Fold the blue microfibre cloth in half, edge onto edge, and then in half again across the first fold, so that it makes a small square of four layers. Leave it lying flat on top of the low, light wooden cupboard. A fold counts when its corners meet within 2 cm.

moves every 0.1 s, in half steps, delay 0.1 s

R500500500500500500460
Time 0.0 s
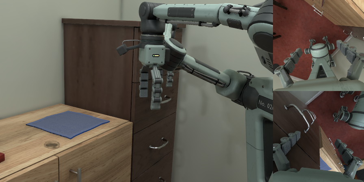C513 R534562558500600500521500402116e527523476 L513554448500600500479500598116e563499379

R504502496500500500460
R512506487500500500460
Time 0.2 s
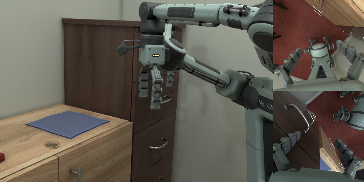C513 R534562558500600500521500402116e527523476 L513554448500600500479500598116e563499379

R516508482
R516508482500500500460
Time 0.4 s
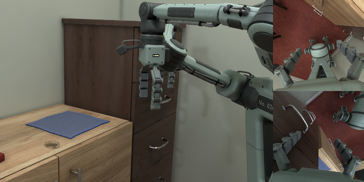C513 R536563556500600501521501402104e528523473 L513554448500600500479500598116e563499379

R511504488500500500460
R504502496500500500460
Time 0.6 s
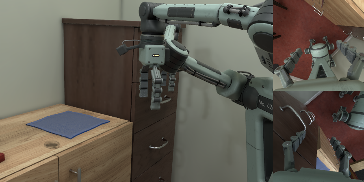C513 R537564555500600501521501402083e528524473 L513554448500600500479500598116e563499379

R500500500499500499460
R500500500499500499461
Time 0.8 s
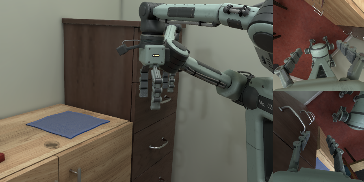C513 R537564554499600501521501402054e529524472 L513554448500600500479500598116e563499379

hold
hold
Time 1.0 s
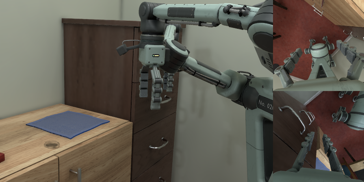C513 R537564554500600500521500402025e528524472 L513554448500600500479500598116e563499379

Re510484495
Re528456487
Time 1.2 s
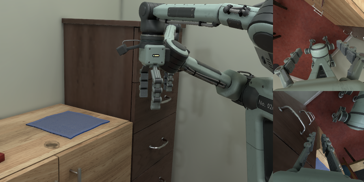C513 R537564554500600500521500402022e529523472 L512554448500600500479500598116e563499379

Re542438484
Re548432486
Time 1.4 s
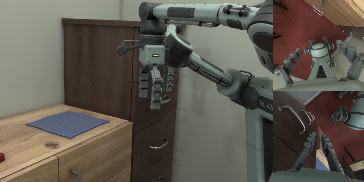C513 R537564554500600500521500402022e531519471 L512554447500600500478500598116e563499379

Re549434491
Re551438495
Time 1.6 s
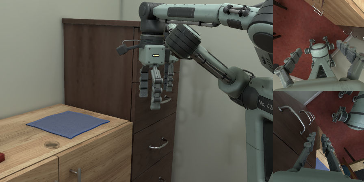C513 R537564554500600500521500402022e536512470 L512554448500600500479500598116e563499379

Re552440499
Re554440503
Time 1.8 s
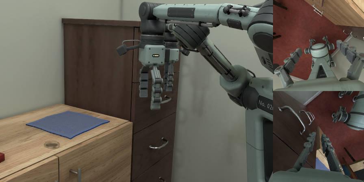C513 R537564554500600500521500402022e542505469 L513554448500600500478500598116e563499379

Re554442509
Re556446513
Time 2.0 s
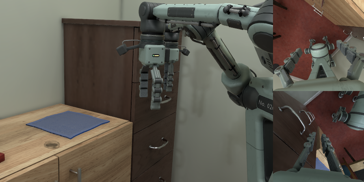C513 R537564554500600500521500402022e548498470 L513554448500600500479500598116e563499379

Re546458512
hold
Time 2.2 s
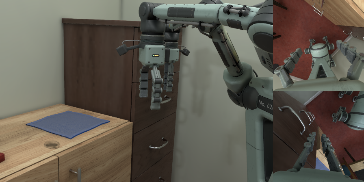C513 R537564554500600500521500402022e554492472 L513554448500600500479500598116e563499379

hold
hold
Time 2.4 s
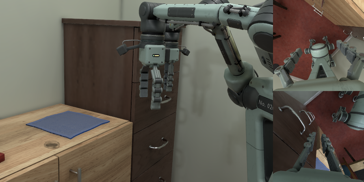C513 R537564554500600500521500402022e557490472 L513554448500600500479500598116e563499379

R501520490
R500542479500498500500e498510482
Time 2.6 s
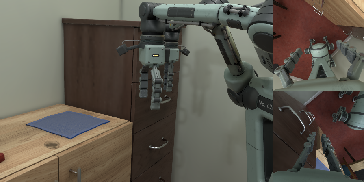C513 R538566554500600500521500402022e556490472 L513554448500600500478500598116e563499379

R496568469500492500500e508502485
R491586465501486501500e511498491
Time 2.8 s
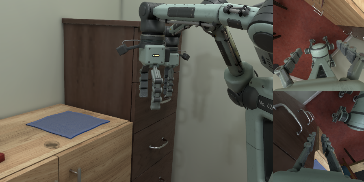C513 R537573550500600500524500403022e557491470 L512554447500600500479500598116e563498379

R483590463501478501500e511492499
R474582460500472500500e509486511
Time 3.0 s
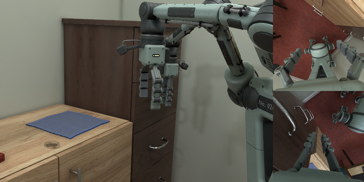C513 R536581547500600501529501404022e557491470 L513554448500600500479500598116e563499379

R466566461500468500500e514482518
R458548457501466501500e513488509
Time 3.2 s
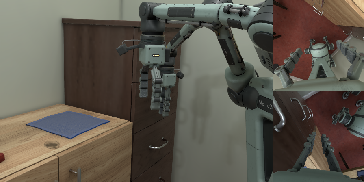C513 R533590543500600501540501408022e558490471 L512554448500600500479500598116e563498379

R451530450501464501500e508498491
R447516446500464503500
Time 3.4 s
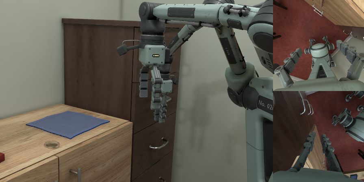C513 R528595538500600502552501415022e559488472 L513554448500600500478500598116e563499379

R442506442500466503500e515500487
R435494438500466503500e521494492
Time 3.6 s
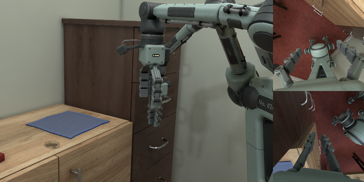C513 R522596531499600502563502423022e560489470 L513554448500600500478500598116e563498379

R430482434500468503500e517496491
R428474434499470501500e512496492
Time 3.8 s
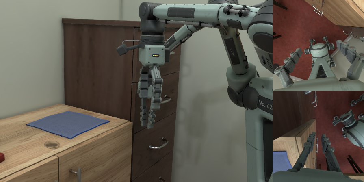C513 R514595524498600502573503432022e562489468 L513554448500600500479500598116e563499379

R424468438499474501500e506498500
R422466443499480501500e497498506
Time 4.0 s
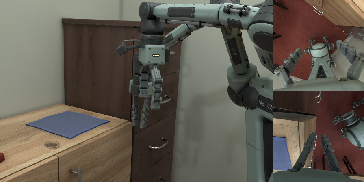C513 R506592517498600502580503440022e563489467 L513554448500600500479500598116e563498379

R418464450499486501500e486500512
R415466457499492501500e474510511
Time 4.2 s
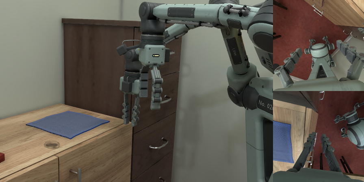C513 R497588510497600502584503446022e563489467 L513554448500600500479500598116e563499379

R408474470e458520513
R403484482e443526521
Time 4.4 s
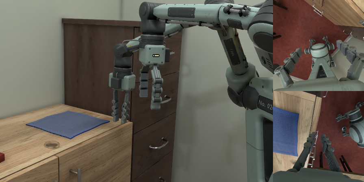C513 R488584506497600502585503448022e560490468 L513554448500600500479500598116e563499379

R401504499e432534530
R407524513e428542537
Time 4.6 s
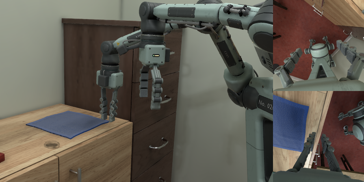C513 R476583504498600502585503448022e554493470 L513554448500600500479500598116e563498379

R431532516e443538532
R457528515e463526520
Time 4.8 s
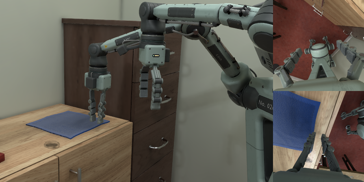C513 R467586506498600502585503448022e545498474 L512554448500600500478500598116e563499379

R481516509500500503500e483512509
Re497502503
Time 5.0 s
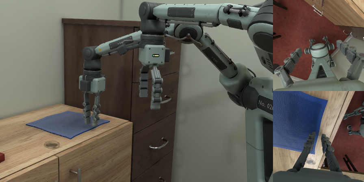C513 R463589507498600502585503448022e541501477 L512554448500600500479500598116e563499379

hold
hold
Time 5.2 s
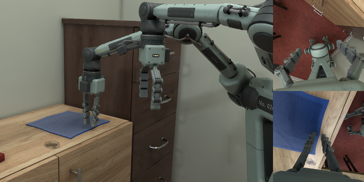C513 R463589507497600502585503448022e540502477 L512554448500600500479500598116e563499379

R499500501
R499504501
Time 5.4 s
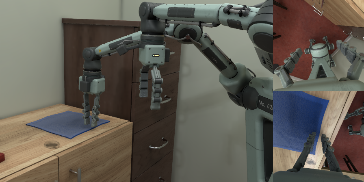C513 R463589507497600502585503448022e540501477 L513554448500600500479500598116e563499379

R500508503
R500512503
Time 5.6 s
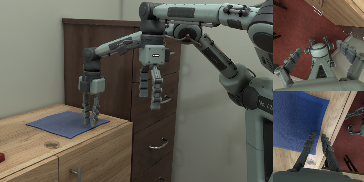C513 R463590507497600502585504448022e540502477 L513554448500600500479500598116e563499379

R500512503
R500512500
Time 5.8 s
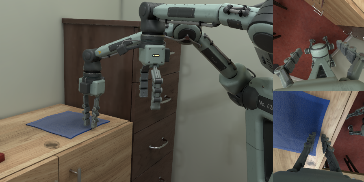C513 R463591508497600502585504448022e540502477 L513554448500600500479500598116e563499379

R500510500
R500510500
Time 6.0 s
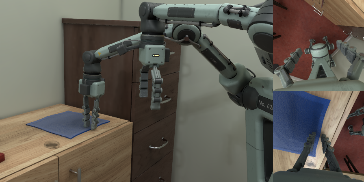C513 R463592508497600502585503448022e540502477 L513554448500600500479500598116e563499379

R500512500
R501514499
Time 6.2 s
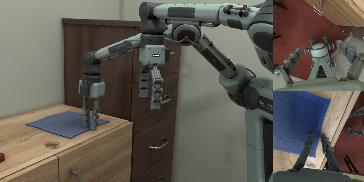C513 R463593508497600502585504448022e539503477 L513554448500600500479500598116e563499379

R500500500
hold
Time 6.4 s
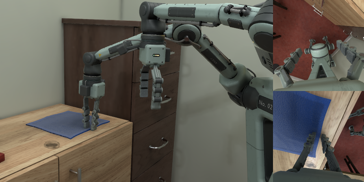C513 R463593508496600502585504448022e539503477 L513554448500600500479500598116e563499379

hold
hold
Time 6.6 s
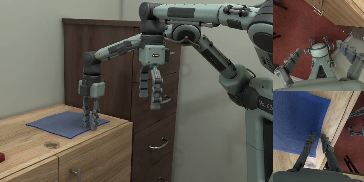C513 R463593508497600502585504448022e539503477 L513554448500600500478500598116e563499379

hold
hold
R501504499
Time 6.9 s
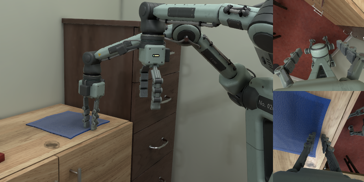C513 R463593508497600502585504448022e539503477 L513554448500600500479500598116e563499379

hold
R500504500
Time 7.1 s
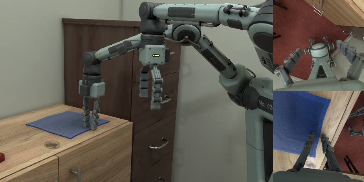C513 R463593508497600502585504448022e539503477 L513554448500600500479500598116e563499379

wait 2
R500504500501500499478
hold
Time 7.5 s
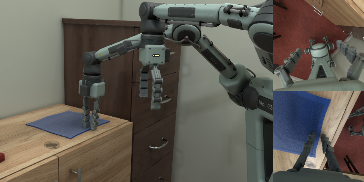C513 R463593508497600502585504448022e539503477 L513554448500600500479500598116e563499379

hold
hold
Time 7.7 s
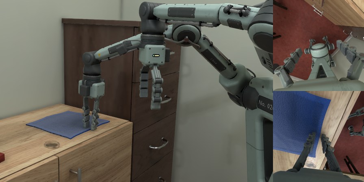C513 R463593508497600502585504448022e539503477 L513554447500600500479500598116e563499379

hold
hold
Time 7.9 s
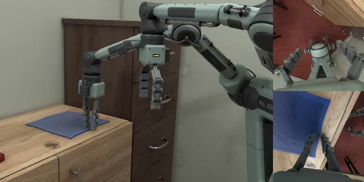C513 R463593508497600503585504448019e539503477 L513554448500600500479500598116e563499379

hold
hold
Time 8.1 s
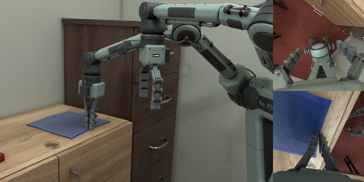C513 R463593508497600502585504448003e539503477 L513554447500600500479500598116e563499379

hold
hold
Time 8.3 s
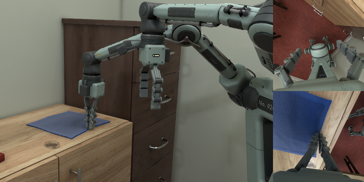C513 R463593508497600503585504448002e539503477 L513554448500600500479500598116e563499379

R518502489497500497500
R536498476496500496500
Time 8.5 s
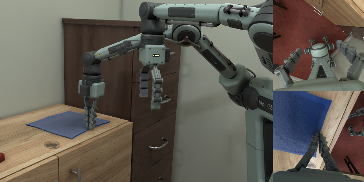C513 R463593508497600502585504448002e540503476 L513554448500600500479500598116e563499379

R552496464495500493500
R560498458495500490500
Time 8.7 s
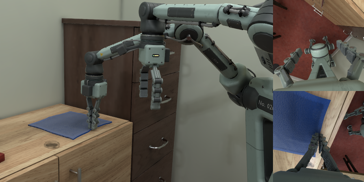C513 R466592505498600501585502448002e542501475 L513554448500600500478500598116e563499379

R555498461495500490500
R541498470495500493500e523486486
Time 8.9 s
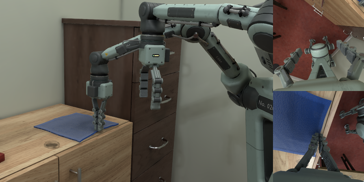C513 R473592501501600499585499448002e546499471 L513554448500600500479500598116e563499379

R522500485e513490498
R507500495
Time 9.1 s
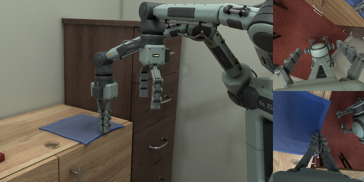C513 R479592497504600497585496448002e549497469 L513554448500600500479500598116e563499379

hold
hold
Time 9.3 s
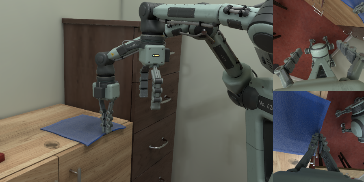C513 R479592497504600497585495448002e549497469 L513554448500600500479500598116e563499379

hold
R492488506500502500500
R481476512500504500500
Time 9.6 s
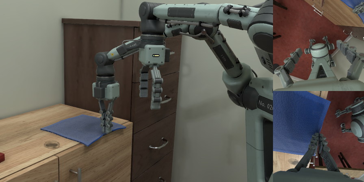C513 R479592497504600497585495448002e549498469 L513554448500600500479500598116e563499379

R466470520
R452470529501502501500
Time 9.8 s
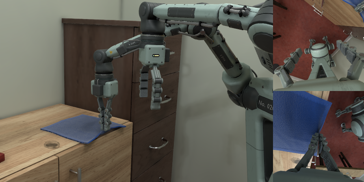C513 R477589498504600497585495447002e548498470 L513554448500600500479500598116e563499379

R444476535503500503500
R439484537502500504500
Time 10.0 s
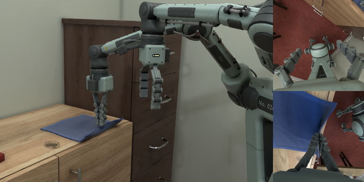C513 R470585502504600498584496446002e543500475 L513554448500600500478500598116e563499379

R438492538503500506500e457538520
R438498538503500506500e455548511
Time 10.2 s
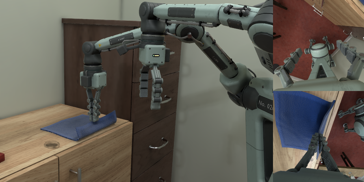C513 R465584505503600499584497446002e541501478 L513554447500600500478500598116e563499379

R438500535503500506500e456548519
R438502538503500506500e459548527
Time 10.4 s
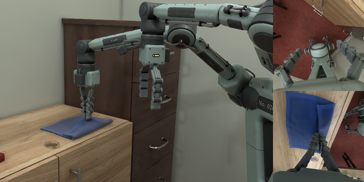C513 R458583509501600500584499446002e535507479 L513554448500600500479500598116e563499379

R438508538503500508500e459550530
R439512537e462554536
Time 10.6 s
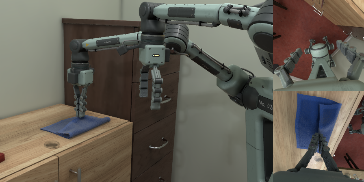C513 R451583514500600501584501446002e530512482 L513554448500600500478500598116e563499379

R441518535503500506500
R444524535503500506500
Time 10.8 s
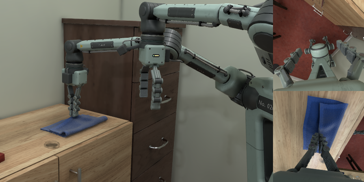C513 R444584518498600502584503446002e525519487 L513554447500600500478500598116e563499379

R456524528503500506500
R470520518
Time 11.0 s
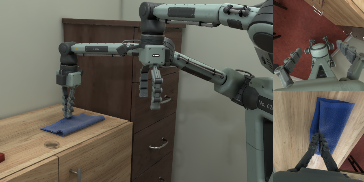C513 R438587521497600503584505447002e521525493 L512554448500600500479500598116e563499379

R485510508
R496504504500500503500
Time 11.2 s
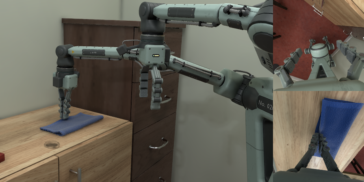C513 R434590523495600504584506447002e519529497 L513554448500600500479500598116e563499379

R500500500
hold
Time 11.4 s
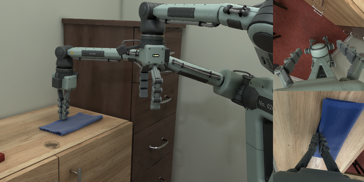C513 R434590524494600504584507447002e519529498 L512554448500600500479500598116e563499379

hold
R500500500500500500523
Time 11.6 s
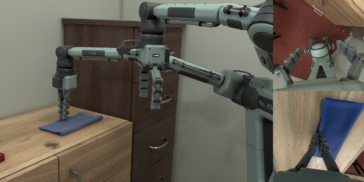C513 R434590524494600504584507447002e519528497 L512554448500600500479500598116e563499379

hold
hold
hold
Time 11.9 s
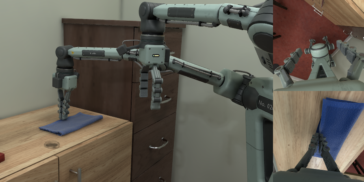C513 R434590524494600504584507447006e519528497 L513554448500600500479500598116e563499379

hold
hold
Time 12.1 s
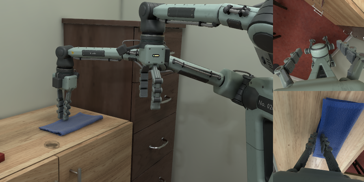C513 R434590524494600504584507447020e519528497 L513554448500600500479500598116e563499379

hold
R493492507500496500500
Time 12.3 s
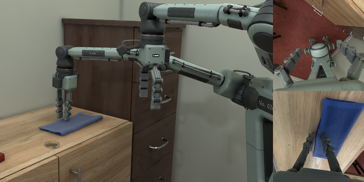C513 R434590524494600504584507447025e519528497 L513554448500600500479500598116e563499379

R487482515500488500500
R491478522500472500500
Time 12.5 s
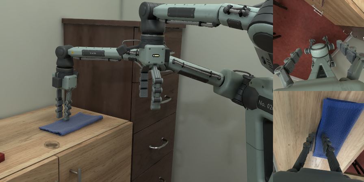C513 R433589524494600504585507448025e519529498 L513554447500600500479500598116e563499379

R503476524500456500500
R515474525499450499500
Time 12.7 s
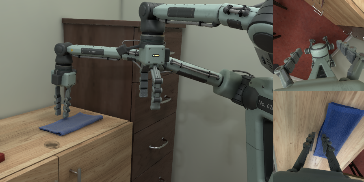C513 R432587527494600503590507457025e518530503 L512554448500600500478500598116e563499379

R527476524499450499500
R535482524500450500500
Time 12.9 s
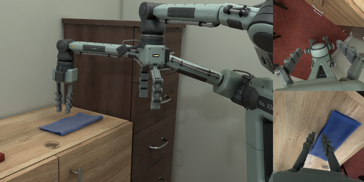C513 R434584529494600502597506475025e519527504 L513554447500600500478500598116e563499379

R543484521500448500500
R548488522501448499500
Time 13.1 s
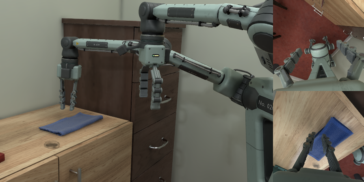C513 R438582532493600500600507494025e521522502 L512554448500600500479500598116e563499379

R551492522501448499500e522462476
R552498520501448499500
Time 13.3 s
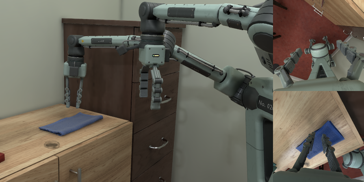C513 R443581535494600499599506514025e524517499 L513554448500600500479500598116e563499379

R550502519501448499500
R546508518500448497500
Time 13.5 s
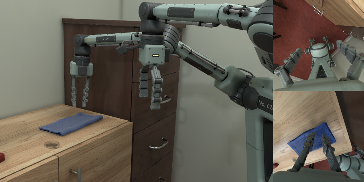C513 R449580537494600498594506533025e526512497 L512554448500600500479500598116e563499379

R543514515500448497500
R537520512501448499500e510486495
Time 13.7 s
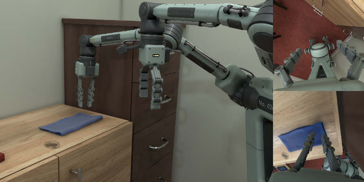C513 R454581539495600497586506551025e529509496 L513554448500600500479500598116e563499379

R527524509500450500500e502498491
R517524508500456500500
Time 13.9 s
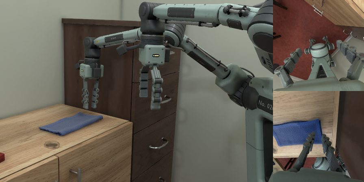C513 R458583541496600497574505567025e530507496 L513554448500600500479500598116e563499379

R509524505501464499500
R504514501501480499500
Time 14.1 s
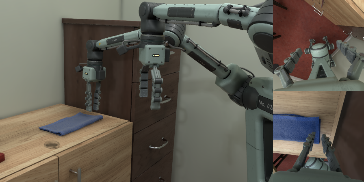C513 R460586541496600496561506579025e530507495 L513554448500600500479500598116e563499379

hold
R500500500
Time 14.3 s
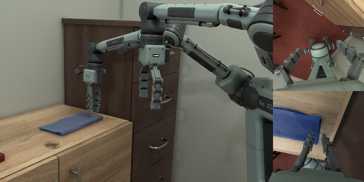C513 R461588542497600496554505584025e530507496 L512554448500600500479500598116e563499379

R499500499500500500500
hold
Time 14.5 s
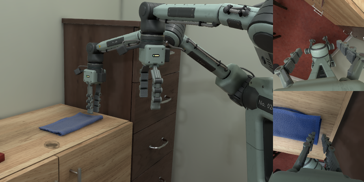C513 R461588542497600496554505584025e530507496 L513554448500600500479500598116e563499379

R500506500
R500514500
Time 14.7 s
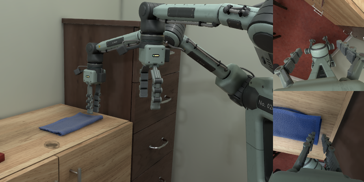C513 R461588541497600496554505584025e530507495 L513554448500600500479500598116e563499379

R500518500
R500518500
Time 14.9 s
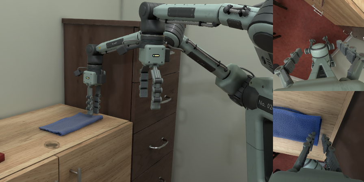C513 R461590541497600496554505584025e529508495 L512554448500600500479500598116e563499379

R500516500
R500514500
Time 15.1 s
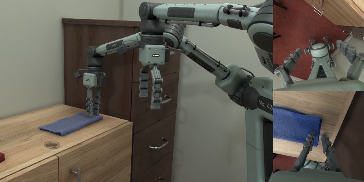C513 R461592541497600496554505584025e529509495 L513554448500600500479500598116e563499379

R500510500
hold
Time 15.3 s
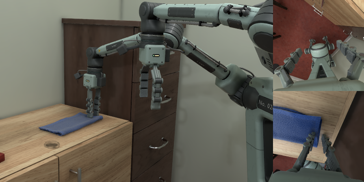C513 R461592541497600496554505584025e529509495 L513554447500600500478500598116e563499379

hold
R501508501500500500475
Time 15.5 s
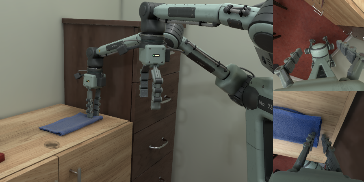C513 R461592541497600496554505584025e529509495 L513554447500600500479500598116e563499379

hold
hold
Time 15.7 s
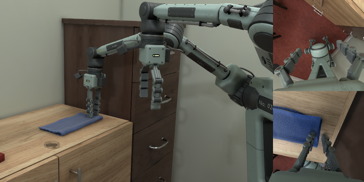C513 R461592541496600496554506584025e529509495 L513554447500600500479500598116e563499379

hold
hold
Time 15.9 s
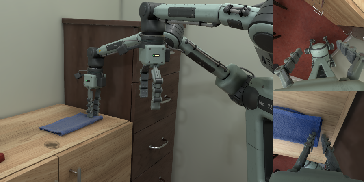C513 R461592541496600496554506584017e529509495 L513554447500600500479500598116e563499379

hold
R500508500500500497500
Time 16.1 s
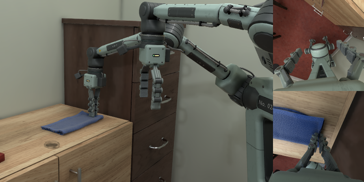C513 R461592542496600496554506584004e529509495 L513554447500600500479500598116e563499379

hold
hold
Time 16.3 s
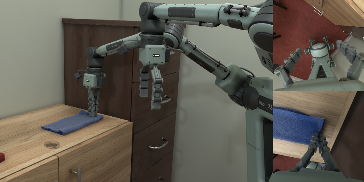C513 R460592541497600496553505584003e529509496 L513554447500600500479500598116e563499379

hold
R498494496506500497500
R492480488508502494500
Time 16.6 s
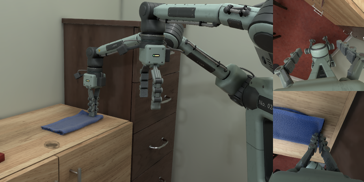C513 R460592541497600496554505584003e529509496 L513554447500600500479500598116e563499379

R483464471507502495500
R474454457
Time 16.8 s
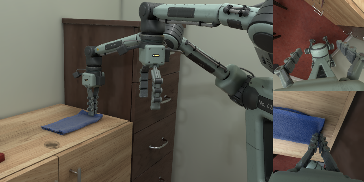C513 R460590540499600499554501584003e528510494 L512554448500600500479500598116e563499379

R466460448
R463476442e491522481
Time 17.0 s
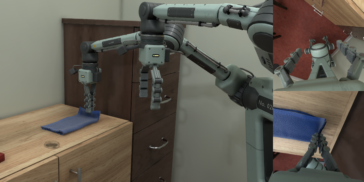C513 R457585536500600500554500584003e529510491 L513554448500600500479500598116e563499379

R462488438e486530479
R460494437e487528488
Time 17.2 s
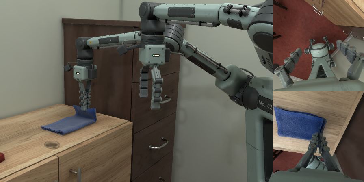C513 R453582529500600500554500584003e528512489 L513554448500600500479500598116e563499379

R460498437e486526495
R460502437e486526501
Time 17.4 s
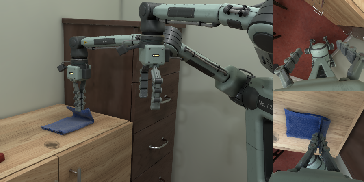C513 R449581522500600501554500584003e527516488 L513554448500600500479500598116e563499379

R462508438
R462512438
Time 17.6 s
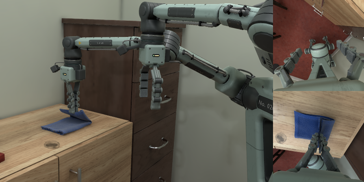C513 R444581515500600501554499584003e525519488 L513554448500600500479500598116e563499379

R462518441
R463524445
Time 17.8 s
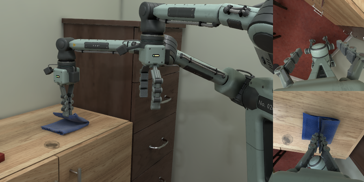C513 R440582508500600501554500584003e523523488 L513554448500600500479500598116e563499379

R472524456
R482520470
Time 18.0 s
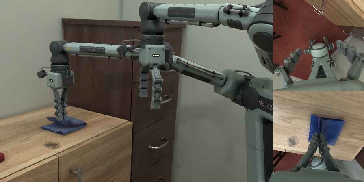C513 R436585502500600501554499584003e521528490 L513554448500600500479500598116e563499379

R491512486
hold
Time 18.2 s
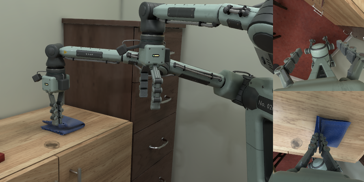C513 R434587498500600501554500584003e519532492 L512554448500600500479500598116e563499379

R499500499
hold
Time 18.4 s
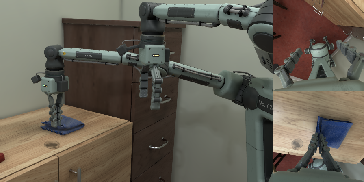C513 R434588497500600500554500584003e519533492 L512554448500600500478500598116e563499379

hold
R500500500500500500522
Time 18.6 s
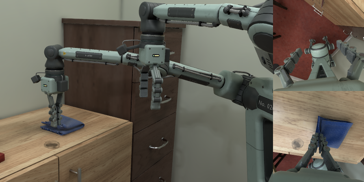C513 R434588497500600500554500584003e519533492 L513554448500600500478500598116e563499379

hold
hold
hold
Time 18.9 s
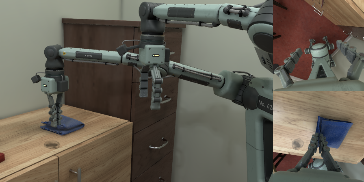C513 R434588497500600500554500584008e519533492 L513554448500600500479500598116e563499379

hold
hold
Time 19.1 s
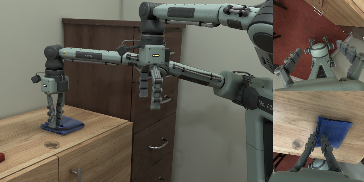C513 R434588497500600500554500584025e519533492 L513554448500600500479500598116e563499379

R500498500
R495488493499500504500
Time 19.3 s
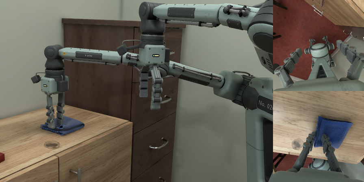C513 R434588497500600500554500584025e519533492 L513554448500600500479500598116e563499379

R495476485499500510500
R505462480498500511500e527458449
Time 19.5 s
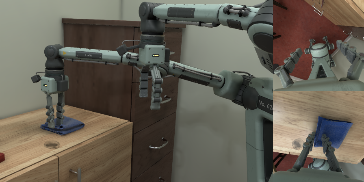C513 R433587497498600500554501584025e519532491 L512554448500600500479500598116e563499379

R515454484498500511500e530454443
R529472494499500504500e532460450
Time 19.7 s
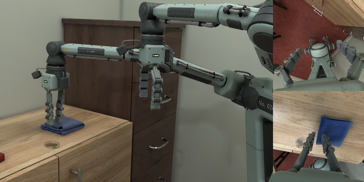C513 R434583494494600499554504584025e522527486 L513554448500600500479500598116e563499379

R541500505503500494500e525474463
R533532508502500489500
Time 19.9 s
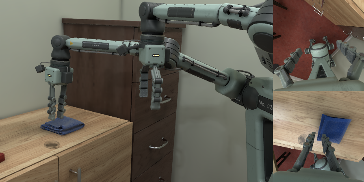C513 R437579494491600498554506584025e526522480 L513554448500600500479500598116e563499379

R516552504502500489500
R506552503502500489500
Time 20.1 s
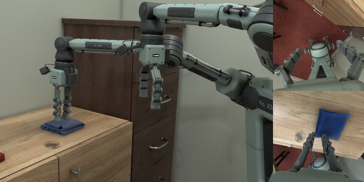C513 R441582495495600499554504584025e527522478 L513554448500600500479500598116e563499379

R501536501
R501518501
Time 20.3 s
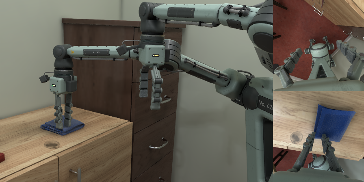C513 R441588495499600500554500584025e525525478 L512554448500600500478500598116e563499379

hold
hold
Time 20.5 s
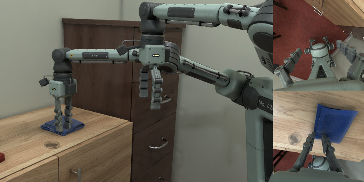C513 R441590495500600500554500584025e525526478 L513554448500600500478500598116e563499379

R501482501
R504458504
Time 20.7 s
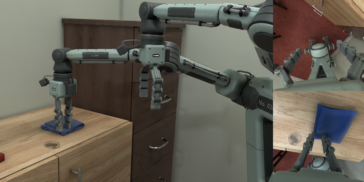C513 R441590495500600500554500584025e525526478 L513554448500600500478500598116e563499379

R515438511
R526428519
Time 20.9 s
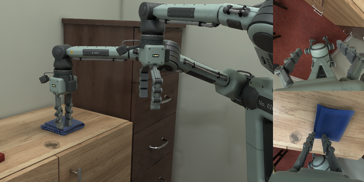C513 R442584496500600500554500584025e526522478 L512554448500600500479500598116e563499379

R538432527
R550444535
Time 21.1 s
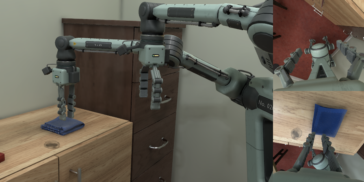C513 R445578497500600500554500584025e528520478 L512554448500600500479500598116e563499379

R557458541
R560468544
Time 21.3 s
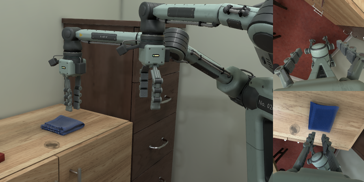C513 R450571501499600500554501584025e532514476 L512554448500600500479500598116e563499379

R556478540e532464489
R548486533
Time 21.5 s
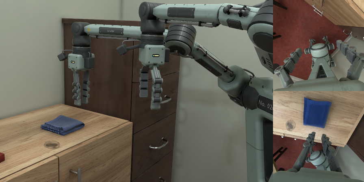C513 R457568506499600500554501584025e536510473 L513554448500600500479500598116e563499379

R528494520
hold
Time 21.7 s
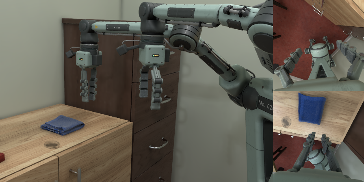C513 R463566510499600500554501584025e540506472 L513554448500600500479500598116e563499379

hold
hold
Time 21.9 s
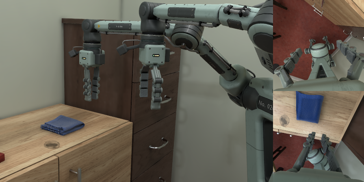C513 R463566511499600500554501584025e540506472 L513554448500600500479500598116e563499379

hold
hold
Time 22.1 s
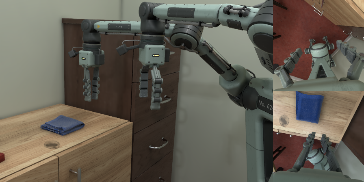C513 R463566511500600500554500584025e539506472 L513554448500600500479500598116e563499379

hold
hold
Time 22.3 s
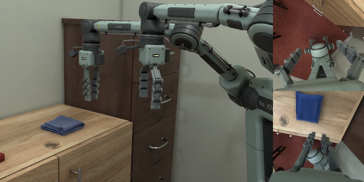C513 R463566511500600500554500584025e539506472 L513554448500600500479500598116e563499379

hold
hold
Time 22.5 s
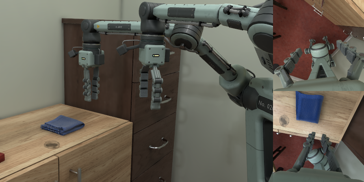C513 R463566511500600500554500584025e539506472 L513554448500600500479500598116e563499379

hold
hold
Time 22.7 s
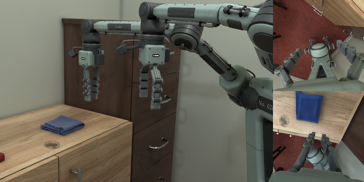C513 R463566511500600500554500584025e539506472 L513554448500600500479500598116e563499379

done
